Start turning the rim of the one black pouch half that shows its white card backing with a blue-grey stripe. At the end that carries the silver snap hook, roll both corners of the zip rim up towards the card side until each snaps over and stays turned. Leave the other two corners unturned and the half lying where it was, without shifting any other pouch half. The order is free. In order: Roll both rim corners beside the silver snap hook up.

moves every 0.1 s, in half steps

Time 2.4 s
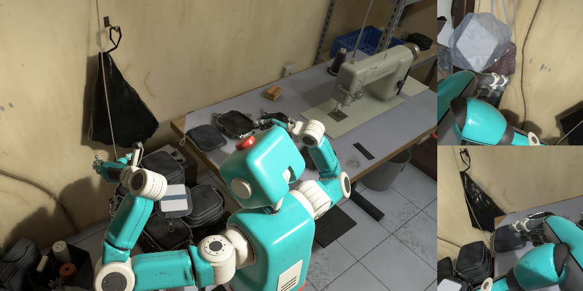C543 R548692475410542487487505599064t510492581i514569582m503570583r492570580l481569568e610722453 L454669417486535593598493517063t510508581i514431582m503430583r492430580l481431568e465693359

R502504504 L501500508
R502498504 L497496508
R502486504e508472503 L499484506e509488471
R504472504e510456499 L501468506e509476475
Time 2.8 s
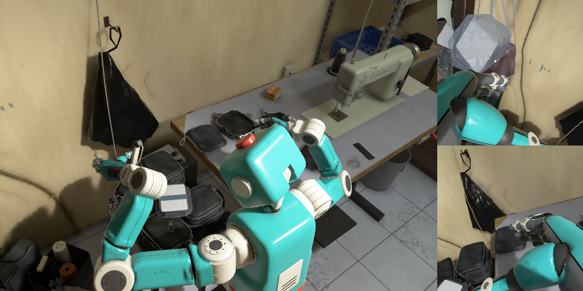C543 R547689475410542486487505599064t510492581i514569582m503570583r492570580l481569568e610720453 L454666417486535593598493517063t510508581i514431582m503430583r492430580l481431568e464693360

R504460504e512442499 L501456506e506466481
R502450504e512432503 L501446508e505462491
R501452506e510434503 L501448508e506460487
R501456506e510438501 L501452508e506462479
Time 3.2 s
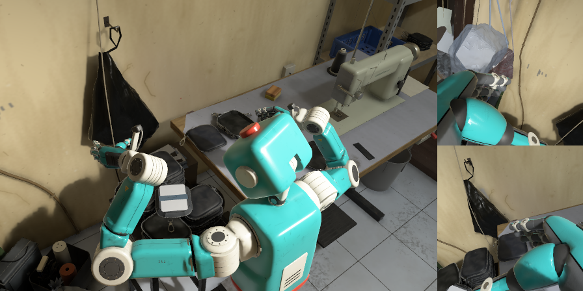C543 R548678475410542487487505599064t510492581i514569582m503570583r492570580l481569568e612709453 L454655417486535593598493517063t510508581i514431582m503430583r492430580l481431568e464685363

R502460504e508444499 L499458508e507464477
R502460504e508444499 L499456508e507464477
R501456506e508440501 L499454508e506462479
R501458506e508442501 L499456508e504464478
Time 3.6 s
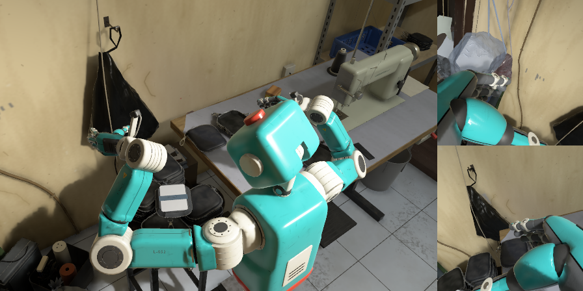C543 R548669475410542487487505599064t510492581i514569582m503570583r492570580l481569568e613698452 L454646417486535593598493517063t510508581i514431582m503430583r492430580l481431568e465676365

R501460506e508442501 L501458508e504468480
R501464506e508446499 L499460508e504470482
R501472506e506454497 L499468510e504476478
R501484506e505468494 L499484510e505490476
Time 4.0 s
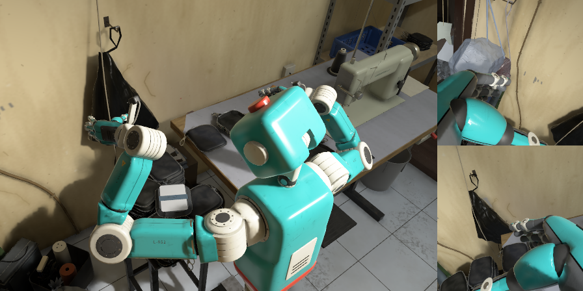C543 R548662475410542487487505599064t510492581i514569582m503570583r492570580l481569568e614689451 L454639417486535593598493517063t510508581i514431582m503430583r492430580l481431568e465669367

R501496506 Le504500478
hold
hold
hold
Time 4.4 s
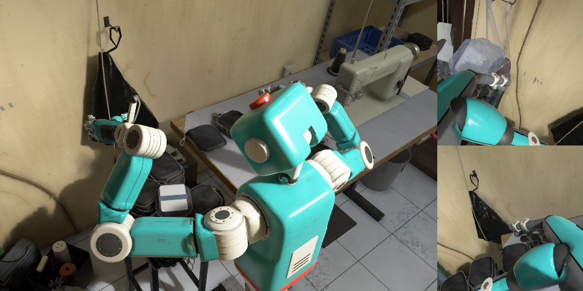C543 R548661475410542487487505599064t510492581i514569582m503570583r492570580l481569568e614688451 L454638417486535593598493517063t510508581i514431582m503430583r492430580l481431568e465669367

hold
Lt514492500i501489495m500488497r499488495l497494496
Lt520481499i502491496m500482494r498483491l496494496
Lt518473499i502492496m500482493r497483491l496495496
Lt510465494i502493495m500485492r498485489l497495496
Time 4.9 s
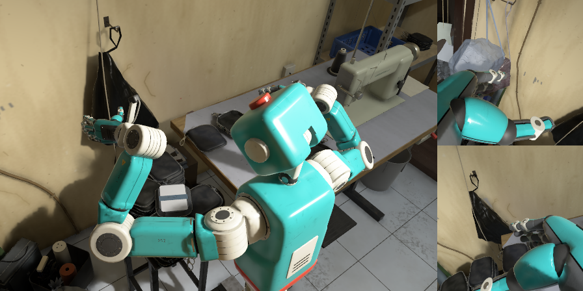C543 R548661475410542487487505599064t510492581i514569582m503570583r492570580l481569568e614688451 L454638417486535593598493517063t527492582i515422578m503414578r490415573l478426564e465669367

Lt502462486i501493495m500489493r498490492l498495495
Lt496463476m500492494r499494494
Li501493495m500494495l498496495
Lt497487486i501493495m500495497l498496495
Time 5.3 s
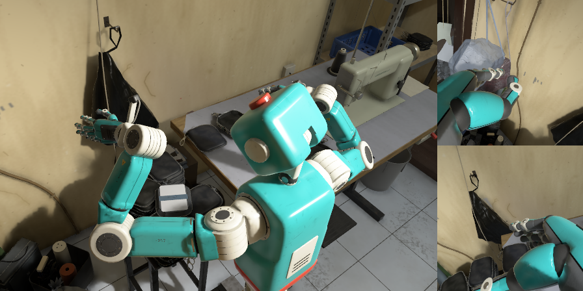C543 R548661475410542487487505599064t510492581i514569582m503570583r492570580l481569568e614688451 L454638417486535593598493517032t528453566i516418576m502404571r488405565l477423561e465669367

Lt500496493i501494494m500496497l498496495
Lt505498494i500494494l499496496
Lt508497492i500494494
Lt507496492m500498498
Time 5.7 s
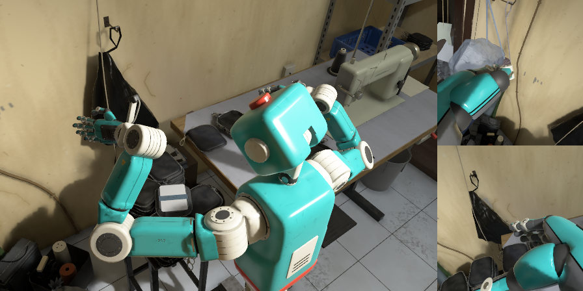C543 R548661475410542487487505599064t510492581i514569582m503570583r492570580l481569568e614688451 L454638417486535593598493517029t531444553i517410570m502400570r488405565l475419557e465669367

Lt505496492i501495494
hold
Lm500500499
L501502510
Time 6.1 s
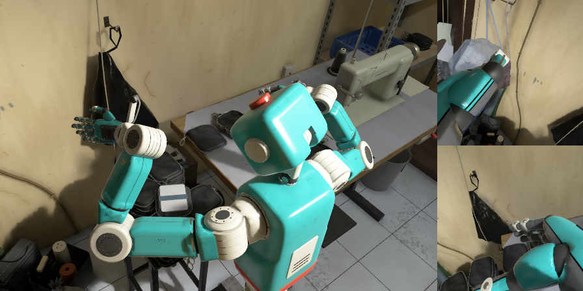C543 R548661475410542487487505599064t510492581i514569582m503570583r492570580l481569568e614688451 L454638417486535593598493517028t536440545i518407566m502398567r488405565l475418556e465669367

Li500498497
hold
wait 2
Ri499500500m500492501r500496501l500499500
Ri497500499m500471492r500478499l501488504
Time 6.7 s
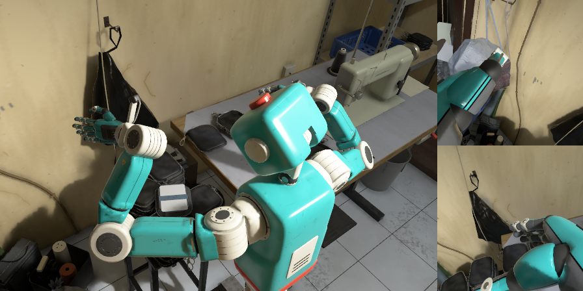C543 R548661475410542487487505599064t510492581i513569582m503566583r492568581l482568568e614688451 L454638418486535593598493517027t536440545i517406565m502399567r488405565l475418556e465669368

Rt500499498i497500498m501461476r501459483l503468500
Ri497500498m501469470r501463468l505459483
Rm501486476r501478465l503470471
Rt500500499r501494480l502487472
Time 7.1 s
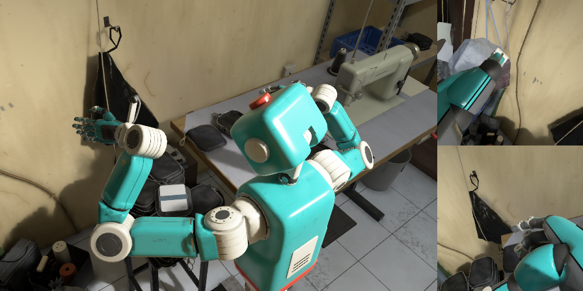C543 R548661475410542487487505599048t510492580i510569580m504529554r493527549l486525549e614688451 L454638418486535593598493517028t536440545i517406565m502399567r488405565l475418556e465669368

Rm501499495l500498486
Rm500499496r500500498
Rm500500497r500501497l500500498
R496502504493498505500 Li500499499
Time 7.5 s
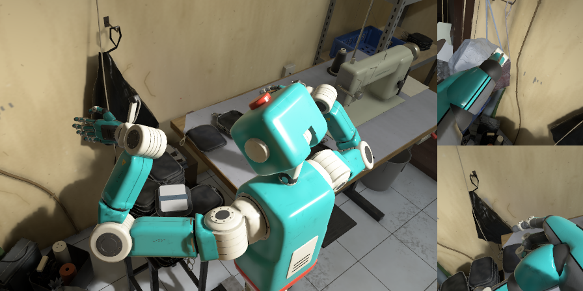C543 R548661475410542487487505599047t510492579i510569580m504529549r493526545l486525541e614688451 L454638418486535593598493517028t536440545i518406565m502399567r488405565l475418556e465669368

R484502498482494516500r500500499
R471500493471488527500e493502505
R461498488458484538500e491504505
R454494483440480548500e485510506
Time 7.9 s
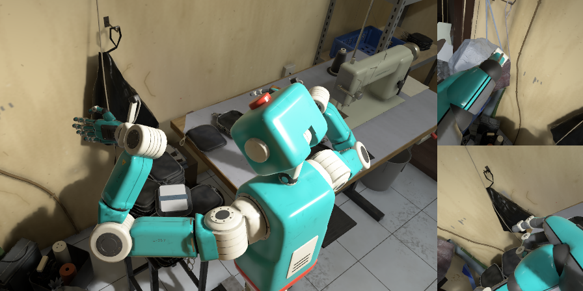C543 R540660472406515470475525593047t510492579i510569580m504529549r493526544l486525540e612689451 L454638418486535593598493517028t536440545i518405564m502399567r488405565l475418556e465669368

R448490478423476556500e479516508
R446486478405472562500e473520507
R450482482388468564500e467524504
R453484491372464564500e463526504
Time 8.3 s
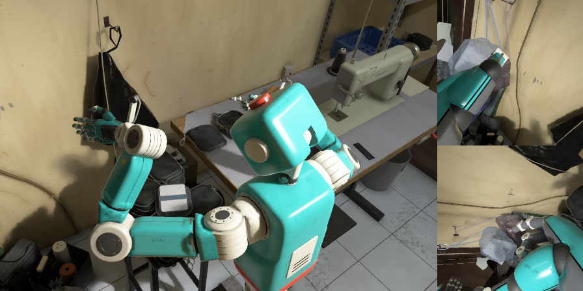C543 R529654466422447466438560550047t510492579i510569580m504529549r493526544l486525540e607694452 L454638418486535593598493517028t536440545i518405564m502399567r488405565l475418556e465669368

R454492501356460560500e462526502
R453506511345454557500e458526501
R448524518335450552500e456522499
R443548522330448545500e456518501
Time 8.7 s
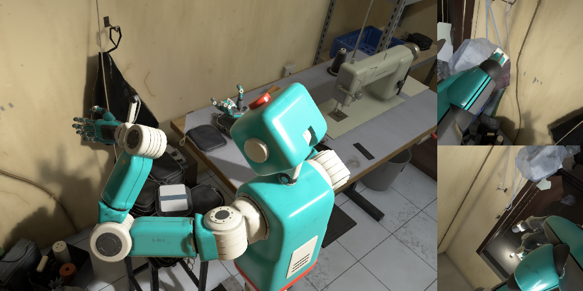C543 R518653467455417533414530459047t510492579i510569580m504529549r493526544l486525540e596702451 L454638418486535593598493517028t536440545i518405564m502399567r488405565l475418556e465669368

R436572517329448539500e461506506
R431596504331452533500e460496516
R431612486336458530500e454494515
R435628471343468523500e445500508
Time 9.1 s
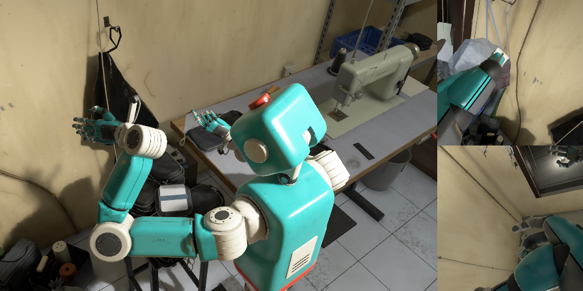C543 R503674467447486584435443449047t510492579i510569580m504529549r493526544l486525540e587704452 L454638418486535593598493517028t536440545i518405564m502399567r488405565l475418556e465669368

R445634454353480516500e440504499
R460636441368492507500e439508491
R477630437385502501500e441510487
R495618439404512497500e443508486
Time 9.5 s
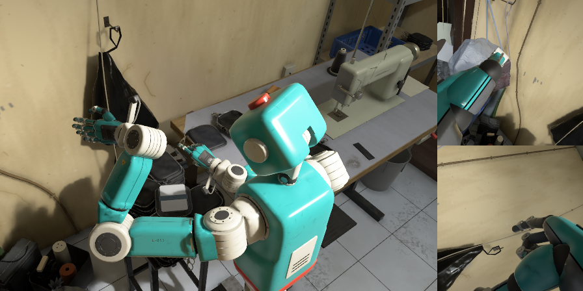C543 R496700455442548566441419507047t510492579i510569580m504529549r493526544l486525540e578704452 L454638417486535593598493517028t536440545i518405564m502399567r488405565l475418556e465669368

R508604445422518495500e447506486
R519588454440522495500e451506484
R524572464456524495500e456506483
R525556475468522494500e460506483
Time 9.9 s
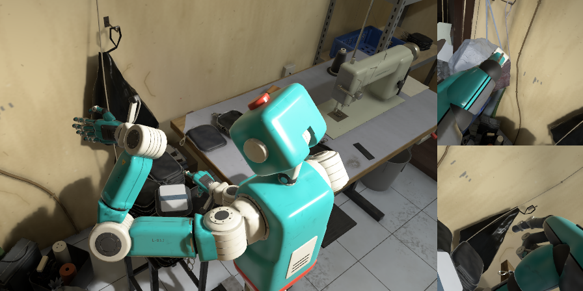C543 R500721443454577544445436553047t510492579i510569580m504529549r493526544l486525540e572704452 L454638418486535593598493517028t536440545i518405564m502399567r488405565l475418556e465669368

R520542482478516496500e466504484
R515528492486512496500e472506485
R508516497e475506485
hold
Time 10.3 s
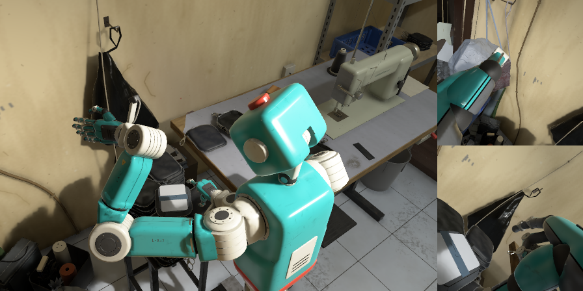C543 R502725440458581541448442562047t510492579i510569580m504529549r493526544l486525540e570704451 L454638418486535593598493517028t536440545i518405564m502399567r488405565l475418556e465669368

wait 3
R501504506
R501506508
R501506508
hold
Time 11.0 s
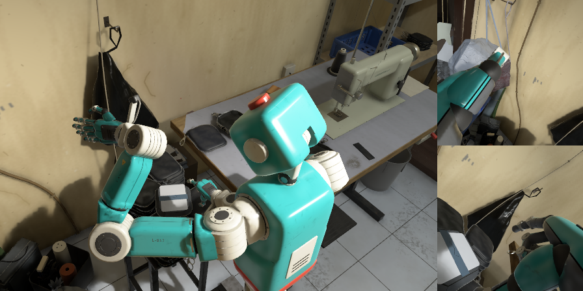C543 R502726441458581541448442562047t510492579i510569580m504529549r493526544l486525540e570703451 L454638418486535593598493517028t536440545i518405564m502399567r488405565l475418556e465669368

hold
hold
R500500504t500505498i500492495 L499510510496506504500
R498500502t500511493i500489493 L499520510493514509500
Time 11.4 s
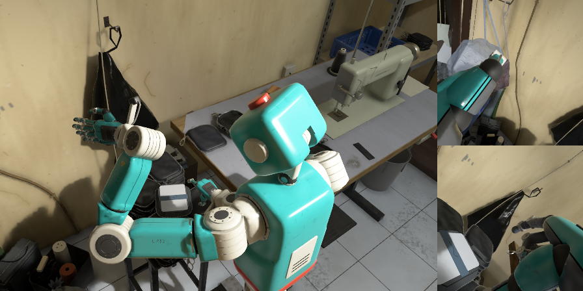C543 R502725441458581541448442562045t510493579i510567580m504529549r493526544l486525540e570703451 L454639418487536593599494516028t536440545i518405564m502399567r488405565l475418556e465670367

R496500500t500515499i500490501r500500499l501501499 L499532512492520515500
R496500498t500500499i500502500r500500499 L498540514490524521500e515544435
R496502498t500501496i500499497r500501500 L502542514487526523500e519546440
R496506500t500497496i500501495r500500501 L504544515487526523500e524548450
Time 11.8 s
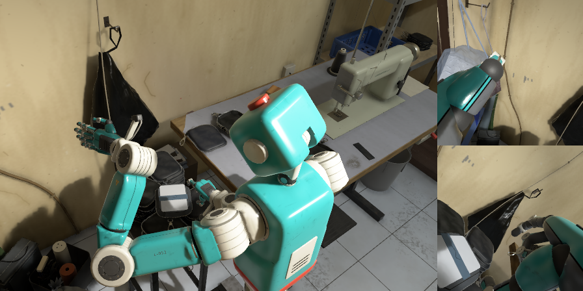C543 R501725440458581541448442562033t510502575i510559575m504529549r493527543l486526539e569704451 L454649418499542591599511496028t536440545i518405564m502399567r488405565l475418556e467677359

R498510500t500501496i500499496 L506546515487526523500e527554457
R498512500t500505499i501496500r500499500 L506550515487526523500e530560465
R498512502t501517497i502484497m500500498r500500498l500500499 L509554513489526523500
R498510502t500505500i500495499m501500500r500500499l500499500 L509556511490526521500
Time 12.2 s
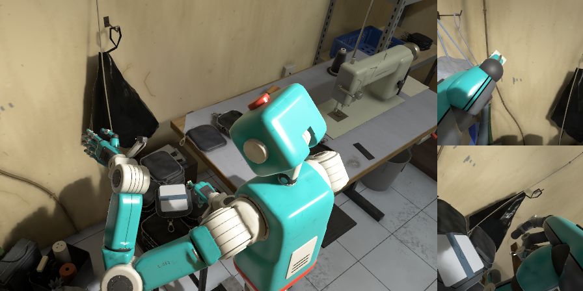C543 R501726439458581541448442562025t510507573i511555574m504529548r493526543l486526539e568704450 L455658419507549587594525478028t536440545i518405564m502399567r488405565l475418556e472686353

R498512502t499496499i499504499m500500501l500500501 L511558511488526521500
R500512502t499491500r500500501 L513562511488526521500
R500512502 L515564510487526523500
R498512502 L515566510487526523500
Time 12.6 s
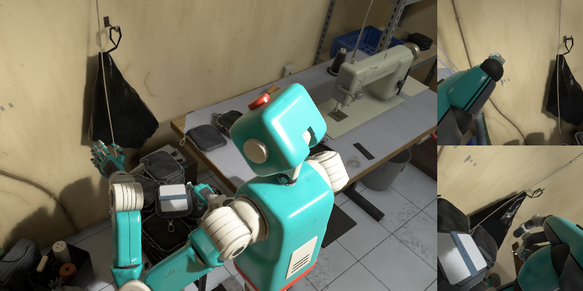C543 R500728439458581541448442562030t510504572i510558573m504529549r493526544l486526540e568705449 L458673418515559580581539456028t536440545i518405564m502399567r488405565l475418556e479696350

R498514502t500499500 L517568508487528523500
R500514502 L517570508487528523500
R500512502 L517572506487526523500
R500512502 L519572506487526523500
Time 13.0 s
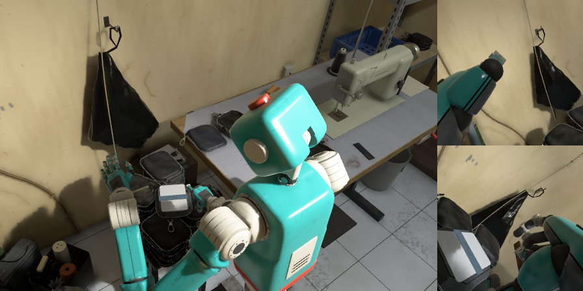C543 R500730438458581541448442562030t510504572i510558573m504529549r493526544l486526540e568706448 L462688417518568571564547439028t536440545i518405564m502399567r488405565l475418556e486701346

R500512502 L519574506488526521500
R500512502 L520578504488526521500
R500512502 L520580502487526523500
R500512502 L522580502487528523500
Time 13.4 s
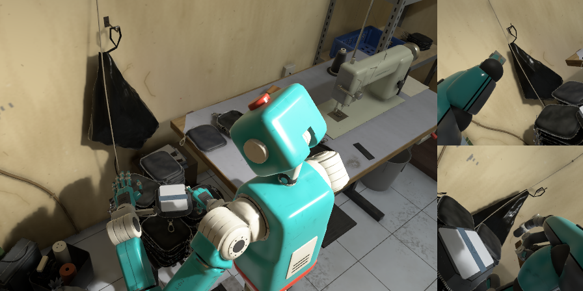C543 R500732438458581541448442562030t510504572i510558573m504529549r493526544l486526540e567706447 L465705416519577561543550424028t536440545i518405564m502399567r488405565l475418556e491703342

R498512502 L520582502487528523500
R498512502 L520584500487526525500
R500512502 L520584498487526525500
R500512504 L520584498487526523500
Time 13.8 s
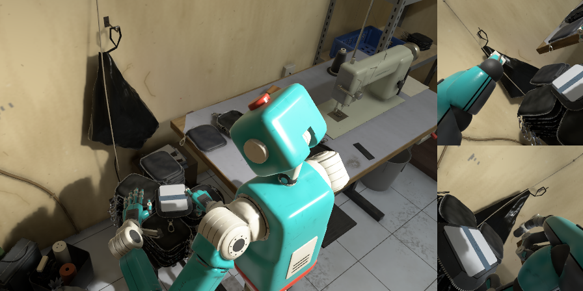C543 R499734437458581541448442562030t510504572i510558573m504529549r493526544l486526540e567707446 L469722414516585551518548414028t536440545i518405564m502399567r488405565l475418556e495705342

R500514504 L518588498487526523500
R500514502 L518588498487526523500
R500512502 L518584498487526523500
R500510502 L516578498488524521500
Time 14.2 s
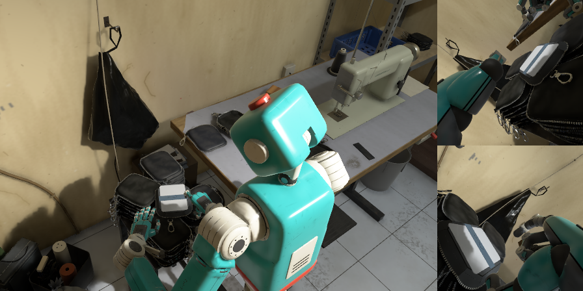C543 R499736437458581541448442562030t510504572i510558573m504529549r493526544l486526540e567707446 L473740413510591541494542409028t536440545i518405564m502399567r488405565l475418556e498708344

R500510502 L514564498490520517500
L510546499493514511500
R502506504 L506526503495506506500
hold
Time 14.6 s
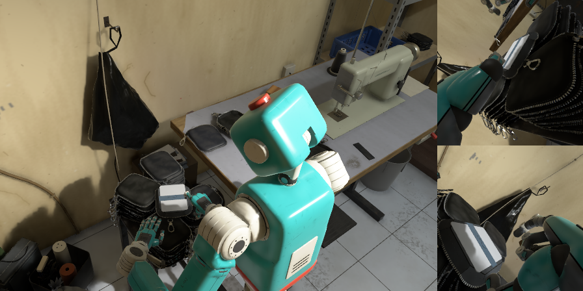C543 R499737437458581541448442562030t510504572i510558573m504529549r493526544l486526540e567708445 L474749412507593537484537409028t536440545i518405564m502399567r488405565l475418556e499710347

L502502504
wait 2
Ri504493504m500497504r500498505
Rm500501507r500502509
Ri503493504m500505510r499503510
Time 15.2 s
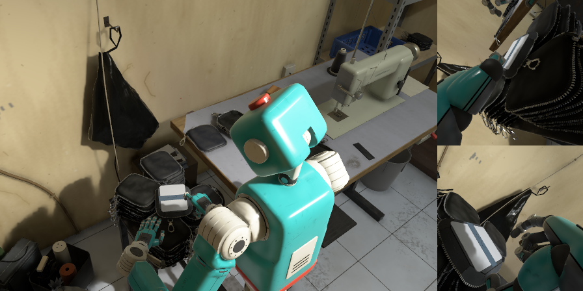C543 R499737437458581541448442562027t510504572i513554576m504527553r494525548l486526540e567708445 L474748412507593537484537409028t536440545i518405564m502399567r488405565l475418556e499710347

Ri501495503m499506510r499505510
Ri500497503m499507510r499506510
Ri500500503m499509509r500508509
Ri500502502m500510509r500509509
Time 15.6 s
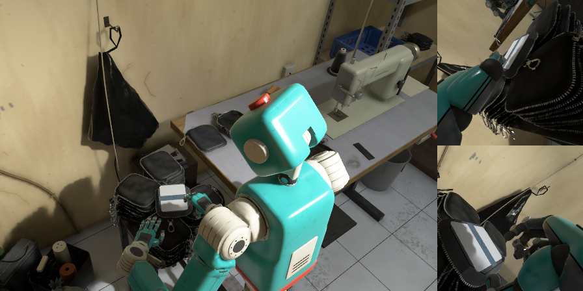C543 R499737437458581541448442562030t510504572i514550579m503536565r492532561l486526540e567708445 L474748412507593537484537409028t536440545i518405564m502399567r488405565l475418556e499710347

Ri500504502m500512508r500510508
Ri500505502m500510506r500512507
Ri500505502m500508505r500510506
Ri500505501m500506505r500508505
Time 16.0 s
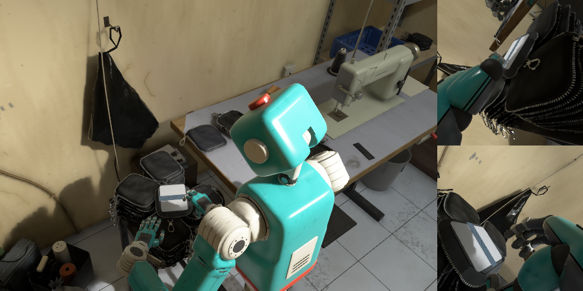C543 R499737437458581541448442562039t510504572i514556582m503548574r493545570l486526540e567708445 L474748412507593537484537409028t536440545i518405564m502399567r488405565l475418556e499710347

Ri500504501m500504504r500505504
Rm500504504r500505504
R499510506i500501500m500505504r499504503
R497522510504500502500m500505503r499505503 L501506506498500500500
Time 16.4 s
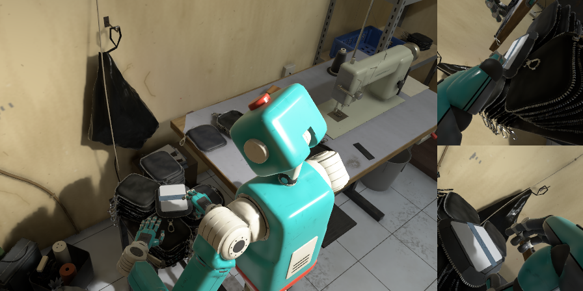C543 R499737438458581541448442562044t510504572i514560583m503554580r492552575l486526540e567708445 L474748412507593537484537409028t536440545i518405564m502399567r488405565l475418556e499710347

R492536513506500505500m500505503r500505503e476508477 L503510508
R490548517507500507500r500505503e473510471 L503512510496500500500
R490550521507500507500r500505502 L503512512
R490544519506500505500r500505502 L503512512496500500500
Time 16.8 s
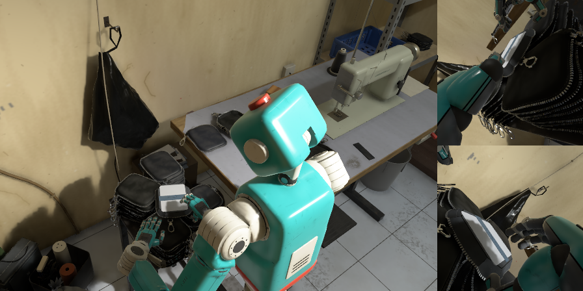C543 R497746441455577545450437559046t510503572i514560583m503559583r492558579l486526540e564709442 L474750413507593535484536408028t536440545i518405564m502399567r488405565l475418556e499711348

R488534517r500505501 L503512512496500502500
R490524517 L503512510496500502500
R490516517500500502500 L503514510496500500500
R490510515 L503514512496500500500
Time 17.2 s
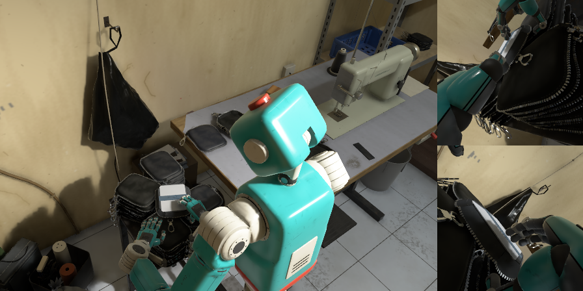C543 R495751444454576546451435558046t510503572i514560583m503559583r492563580l486526540e562710439 L475753414506594533484533407028t536440545i518405564m502399567r488405565l475418556e498712350

R490506515 L503512512
R492502513498500498500 L503512510496500502500
R493502511494500495500 L503512510
R495504509491500491500 L503512512496500500500
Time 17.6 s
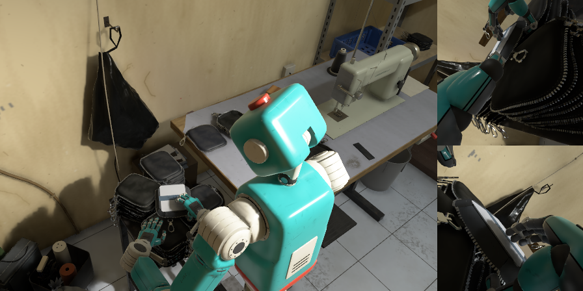C543 R493751446455577545450437559046t510503572i514560583m503559583r492563580l486526540e561709440 L475755416506595531484531406028t536440545i518405564m502399567r488405565l475418556e498712352

R497504508487500489500 L503514512496500500500
R497500506483500486500 L503514510
R499496506483500490500 L503512510496500502500
R499494506482500498500m499501500 L503512510
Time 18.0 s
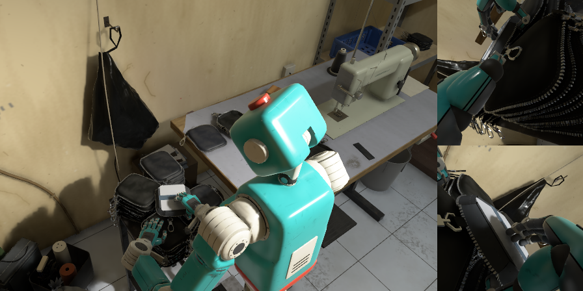C543 R492751446461584537446446565047t510503572i514560583m503559583r492563580l486526540e561708442 L475757417506596529484530406028t536440545i518405564m502399567r488405565l475418556e498713354

R501494506483500504500 L503510510
R501494506485500504500 L501508508498500500500
R501498506488500503500m499500501
R500500504m500499500
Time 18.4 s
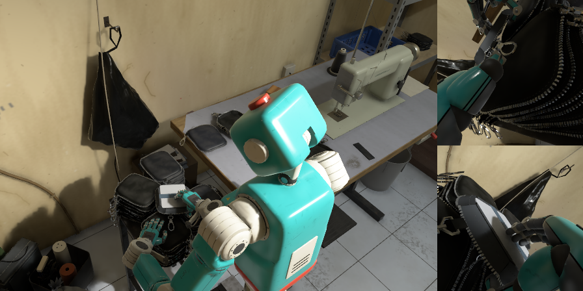C543 R492749447460587528447453570047t510503572i514560583m502560582r492563580l486526540e564707445 L475759418505596527483528405028t536440545i518405564m502399567r488405565l475418556e498713356

L502502504
Rm502498500
Rm502497500
hold
Rm501497500
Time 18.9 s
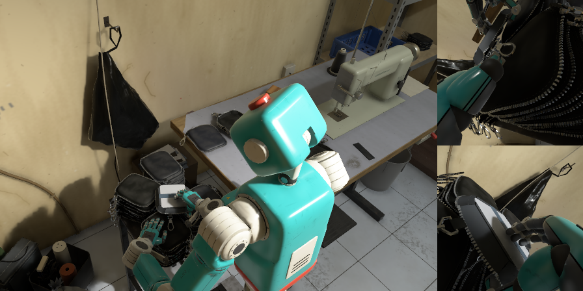C543 R492749447459587526447454571047t510503572i514560583m504560583r492563580l486526540e564707445 L475759418505596527483528405028t536440545i518405564m502399567r488405565l475418556e498713356

R500506502m500497500
hold
hold
hold
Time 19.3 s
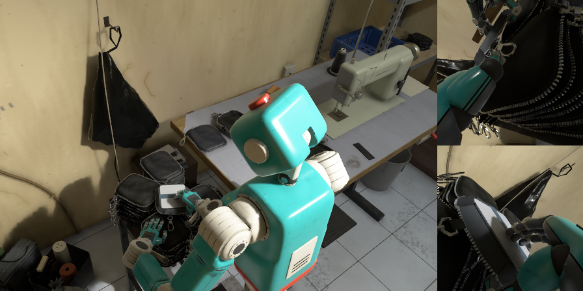C543 R492749447459587526447454571047t510503572i514560583m504560583r492563580l486526540e563707445 L475759418505596527483528405028t536440545i518405564m502399567r488405565l475418556e498713356

hold
L502502516
L505502527
R502504504 L505502529
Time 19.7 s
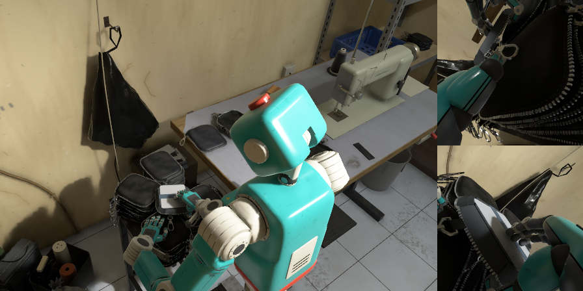C543 R492749447459587526447454571047t510503572i514560583m504560583r492563580l486526540e563707445 L475759421505596527483528405028t536440545i518405564m502399567r488405565l475418556e498714358

R502504502502500500500 L505502525
R500502500509496505500e485502488 L504502519
R500500498519494508500
R500500498525490509500m499501500
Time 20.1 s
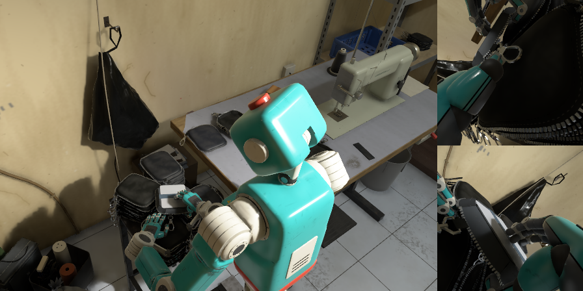C543 R492749446455583534447445565046t510503572i514560583m504557583r492563580l486526540e563707444 L476759424505596527484528405028t536440545i518405564m502399567r488405565l475418556e498714360

R500502496523488507500 L502502504
R498502496518480502500
R496502498510472497500 L502500504
R496504500505470492500
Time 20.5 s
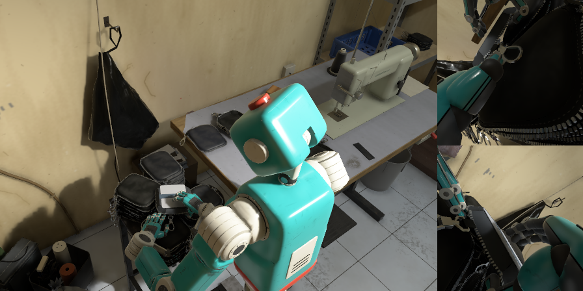C543 R492748445449579535438438548047t510503572i514560583m503559583r492563580l486526540e564707445 L476759424505596527483528405028t536440545i518405564m502399567r488405565l475418556e498714360

R496506500501472488500
R496506502496482483500
R498508504490492481500e483486506
R498510504488498481500 L500502502
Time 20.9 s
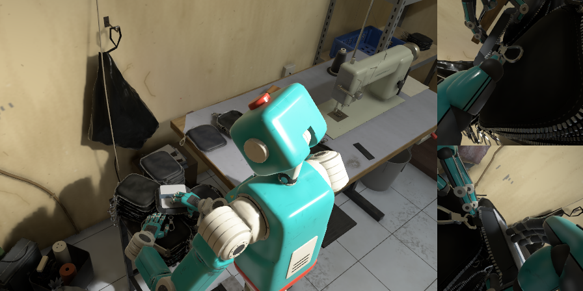C543 R491749445456586526426448543047t510503572i514560583m503559583r492563580l486526540e564704449 L476759424505596527483528405028t536440545i518405564m502400568r488405565l475418556e498714360

R500508504488500481500 L500502502m501499500
R500508502488500481500 L500500500
R500508504486500480500i501498501 L500500500m503498498
R500510504486500478500i501496501m500496501 L500498502i500500499m504496495
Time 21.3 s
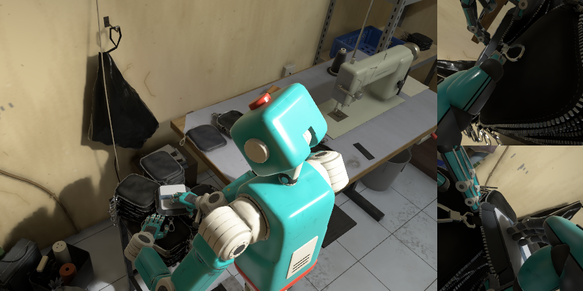C543 R491750444466592520421461546050t510502572i514562582m502562582r492563580l486526540e562701451 L476759423505596527484528405027t536440545i517406565m502401570r488405565l475418556e498714360

R500508504487500476500i501494501m501493501 L500498502i501497495m505494492
R500508504487500476500i500491501m501490501 L500496502i501495493m503495492
R502506502488500479500i500490501m501487501 L500496502i502495493m501495492
R502506502491500487500 Li501495493m498495492
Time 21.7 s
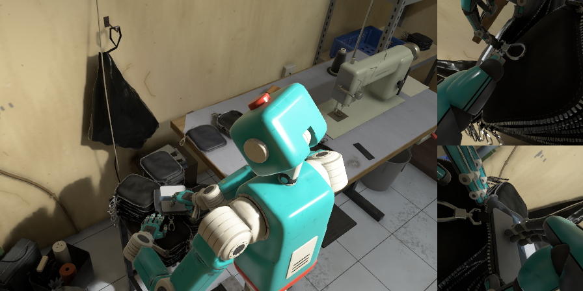C543 R492750444481598511416478549044t510502572i514556584m503557584r492563580l486526540e560698452 L475758423505596527483528405029t536440545i519405563m506398566r488405565l475418556e497713359

Ri500502499m499501499 Li500495493m495495492
Ri500507498m498506498 Li500496493m496498497
Ri500507499m498510497 Li499501502m497496494
Ri500502500m498510497 Li499504505m499499498
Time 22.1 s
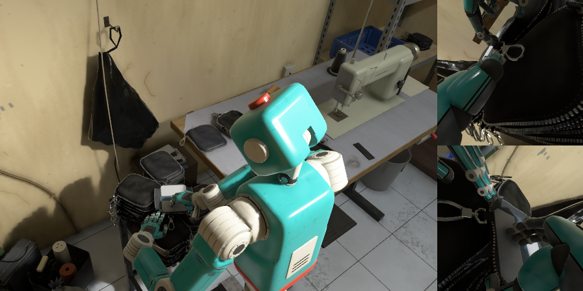C543 R492750444482598510415480549048t510503572i514560582m502561582r492563580l486526540e560698453 L475758423505596527483528405032t536440545i518401558m502396564r488405565l475418556e497713359

Rm500501500 Lm501501502
Rm501496502 Li500503503m502504505
hold
Rm501496501 Lm501502503
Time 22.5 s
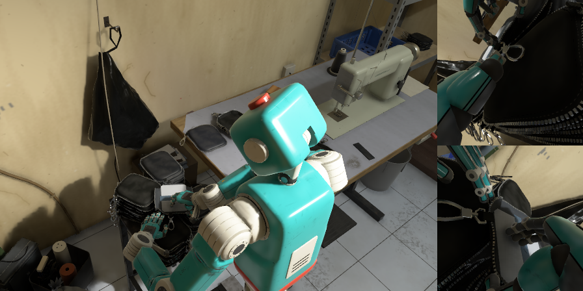C543 R492750444482598510415480549048t510503572i514560583m502562583r492563580l486526540e560698453 L475758423505596527483528405028t536440545i518405563m503398567r488405565l475418556e497713359

R502498502502500502500 L500500498
R504492502505500509500m501496500 L499496490
R506478501510500515500m501498500e502502500 L496486479502502500500
R510462499513500524500e508500505 L495476471504502498500
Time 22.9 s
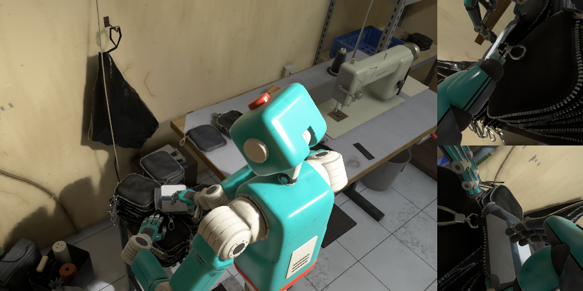C543 R493746443475596515417470548046t510503572i514560583m503558583r492563580l486526540e561698454 L474756419506596529483529406028t536440545i518406563m503398567r488405565l475418556e497713356

R517448496515504528500m500501500 L494464465508500499500
R525438491517510528500 L494456461512500497500
R534434488517516526500 L495450459514500498500
R538436486515518526500 L492450461512500497500
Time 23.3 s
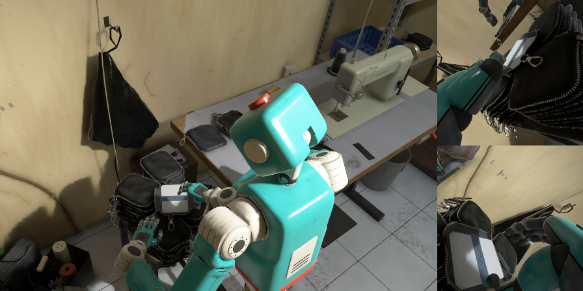C543 R498732441458586530429449549047t510503572i514560583m503559583r492563580l486526540e568698456 L473746410507593537484538409028t536440545i518405563m503399567r488405565l475418556e498709346

R536448488514516522500e495512489 L493460469510500497500
R527464491510512515500 L496472481506500499500
R516482498507508507500 L499484492
L500494500500500500500
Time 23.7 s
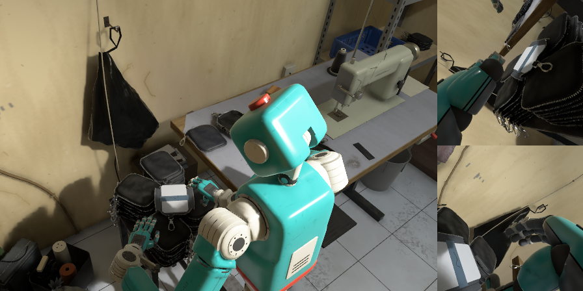C543 R503725439453580538438439550047t510503572i514560583m503559583r492563580l486526540e570699456 L472740405508591541484542411028t536440545i518405563m503398567r488405565l475418556e498706340

R502504504500500500500
hold
hold
hold
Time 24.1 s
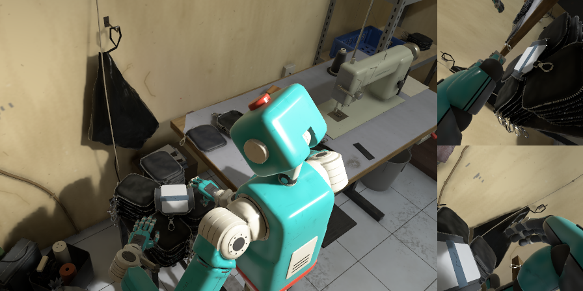C543 R503725439453579539439439550047t510503572i514560583m503559583r492563580l486526540e570699456 L472740405508591541484542411028t536440545i518405563m503398567r488405565l475418556e498706340

hold
hold
hold
hold
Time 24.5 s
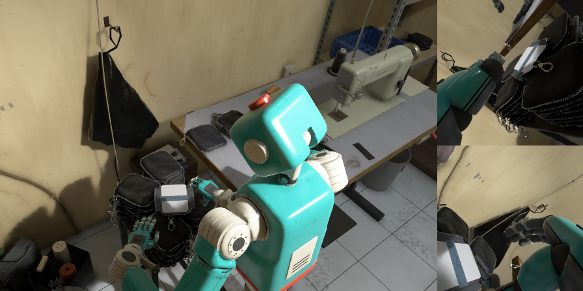C543 R503725439453579539439439550047t510503572i514560583m503559583r492563580l486526540e570699456 L472740405508591541484542411028t536440545i518405563m503399567r488405565l475418556e498706340

done
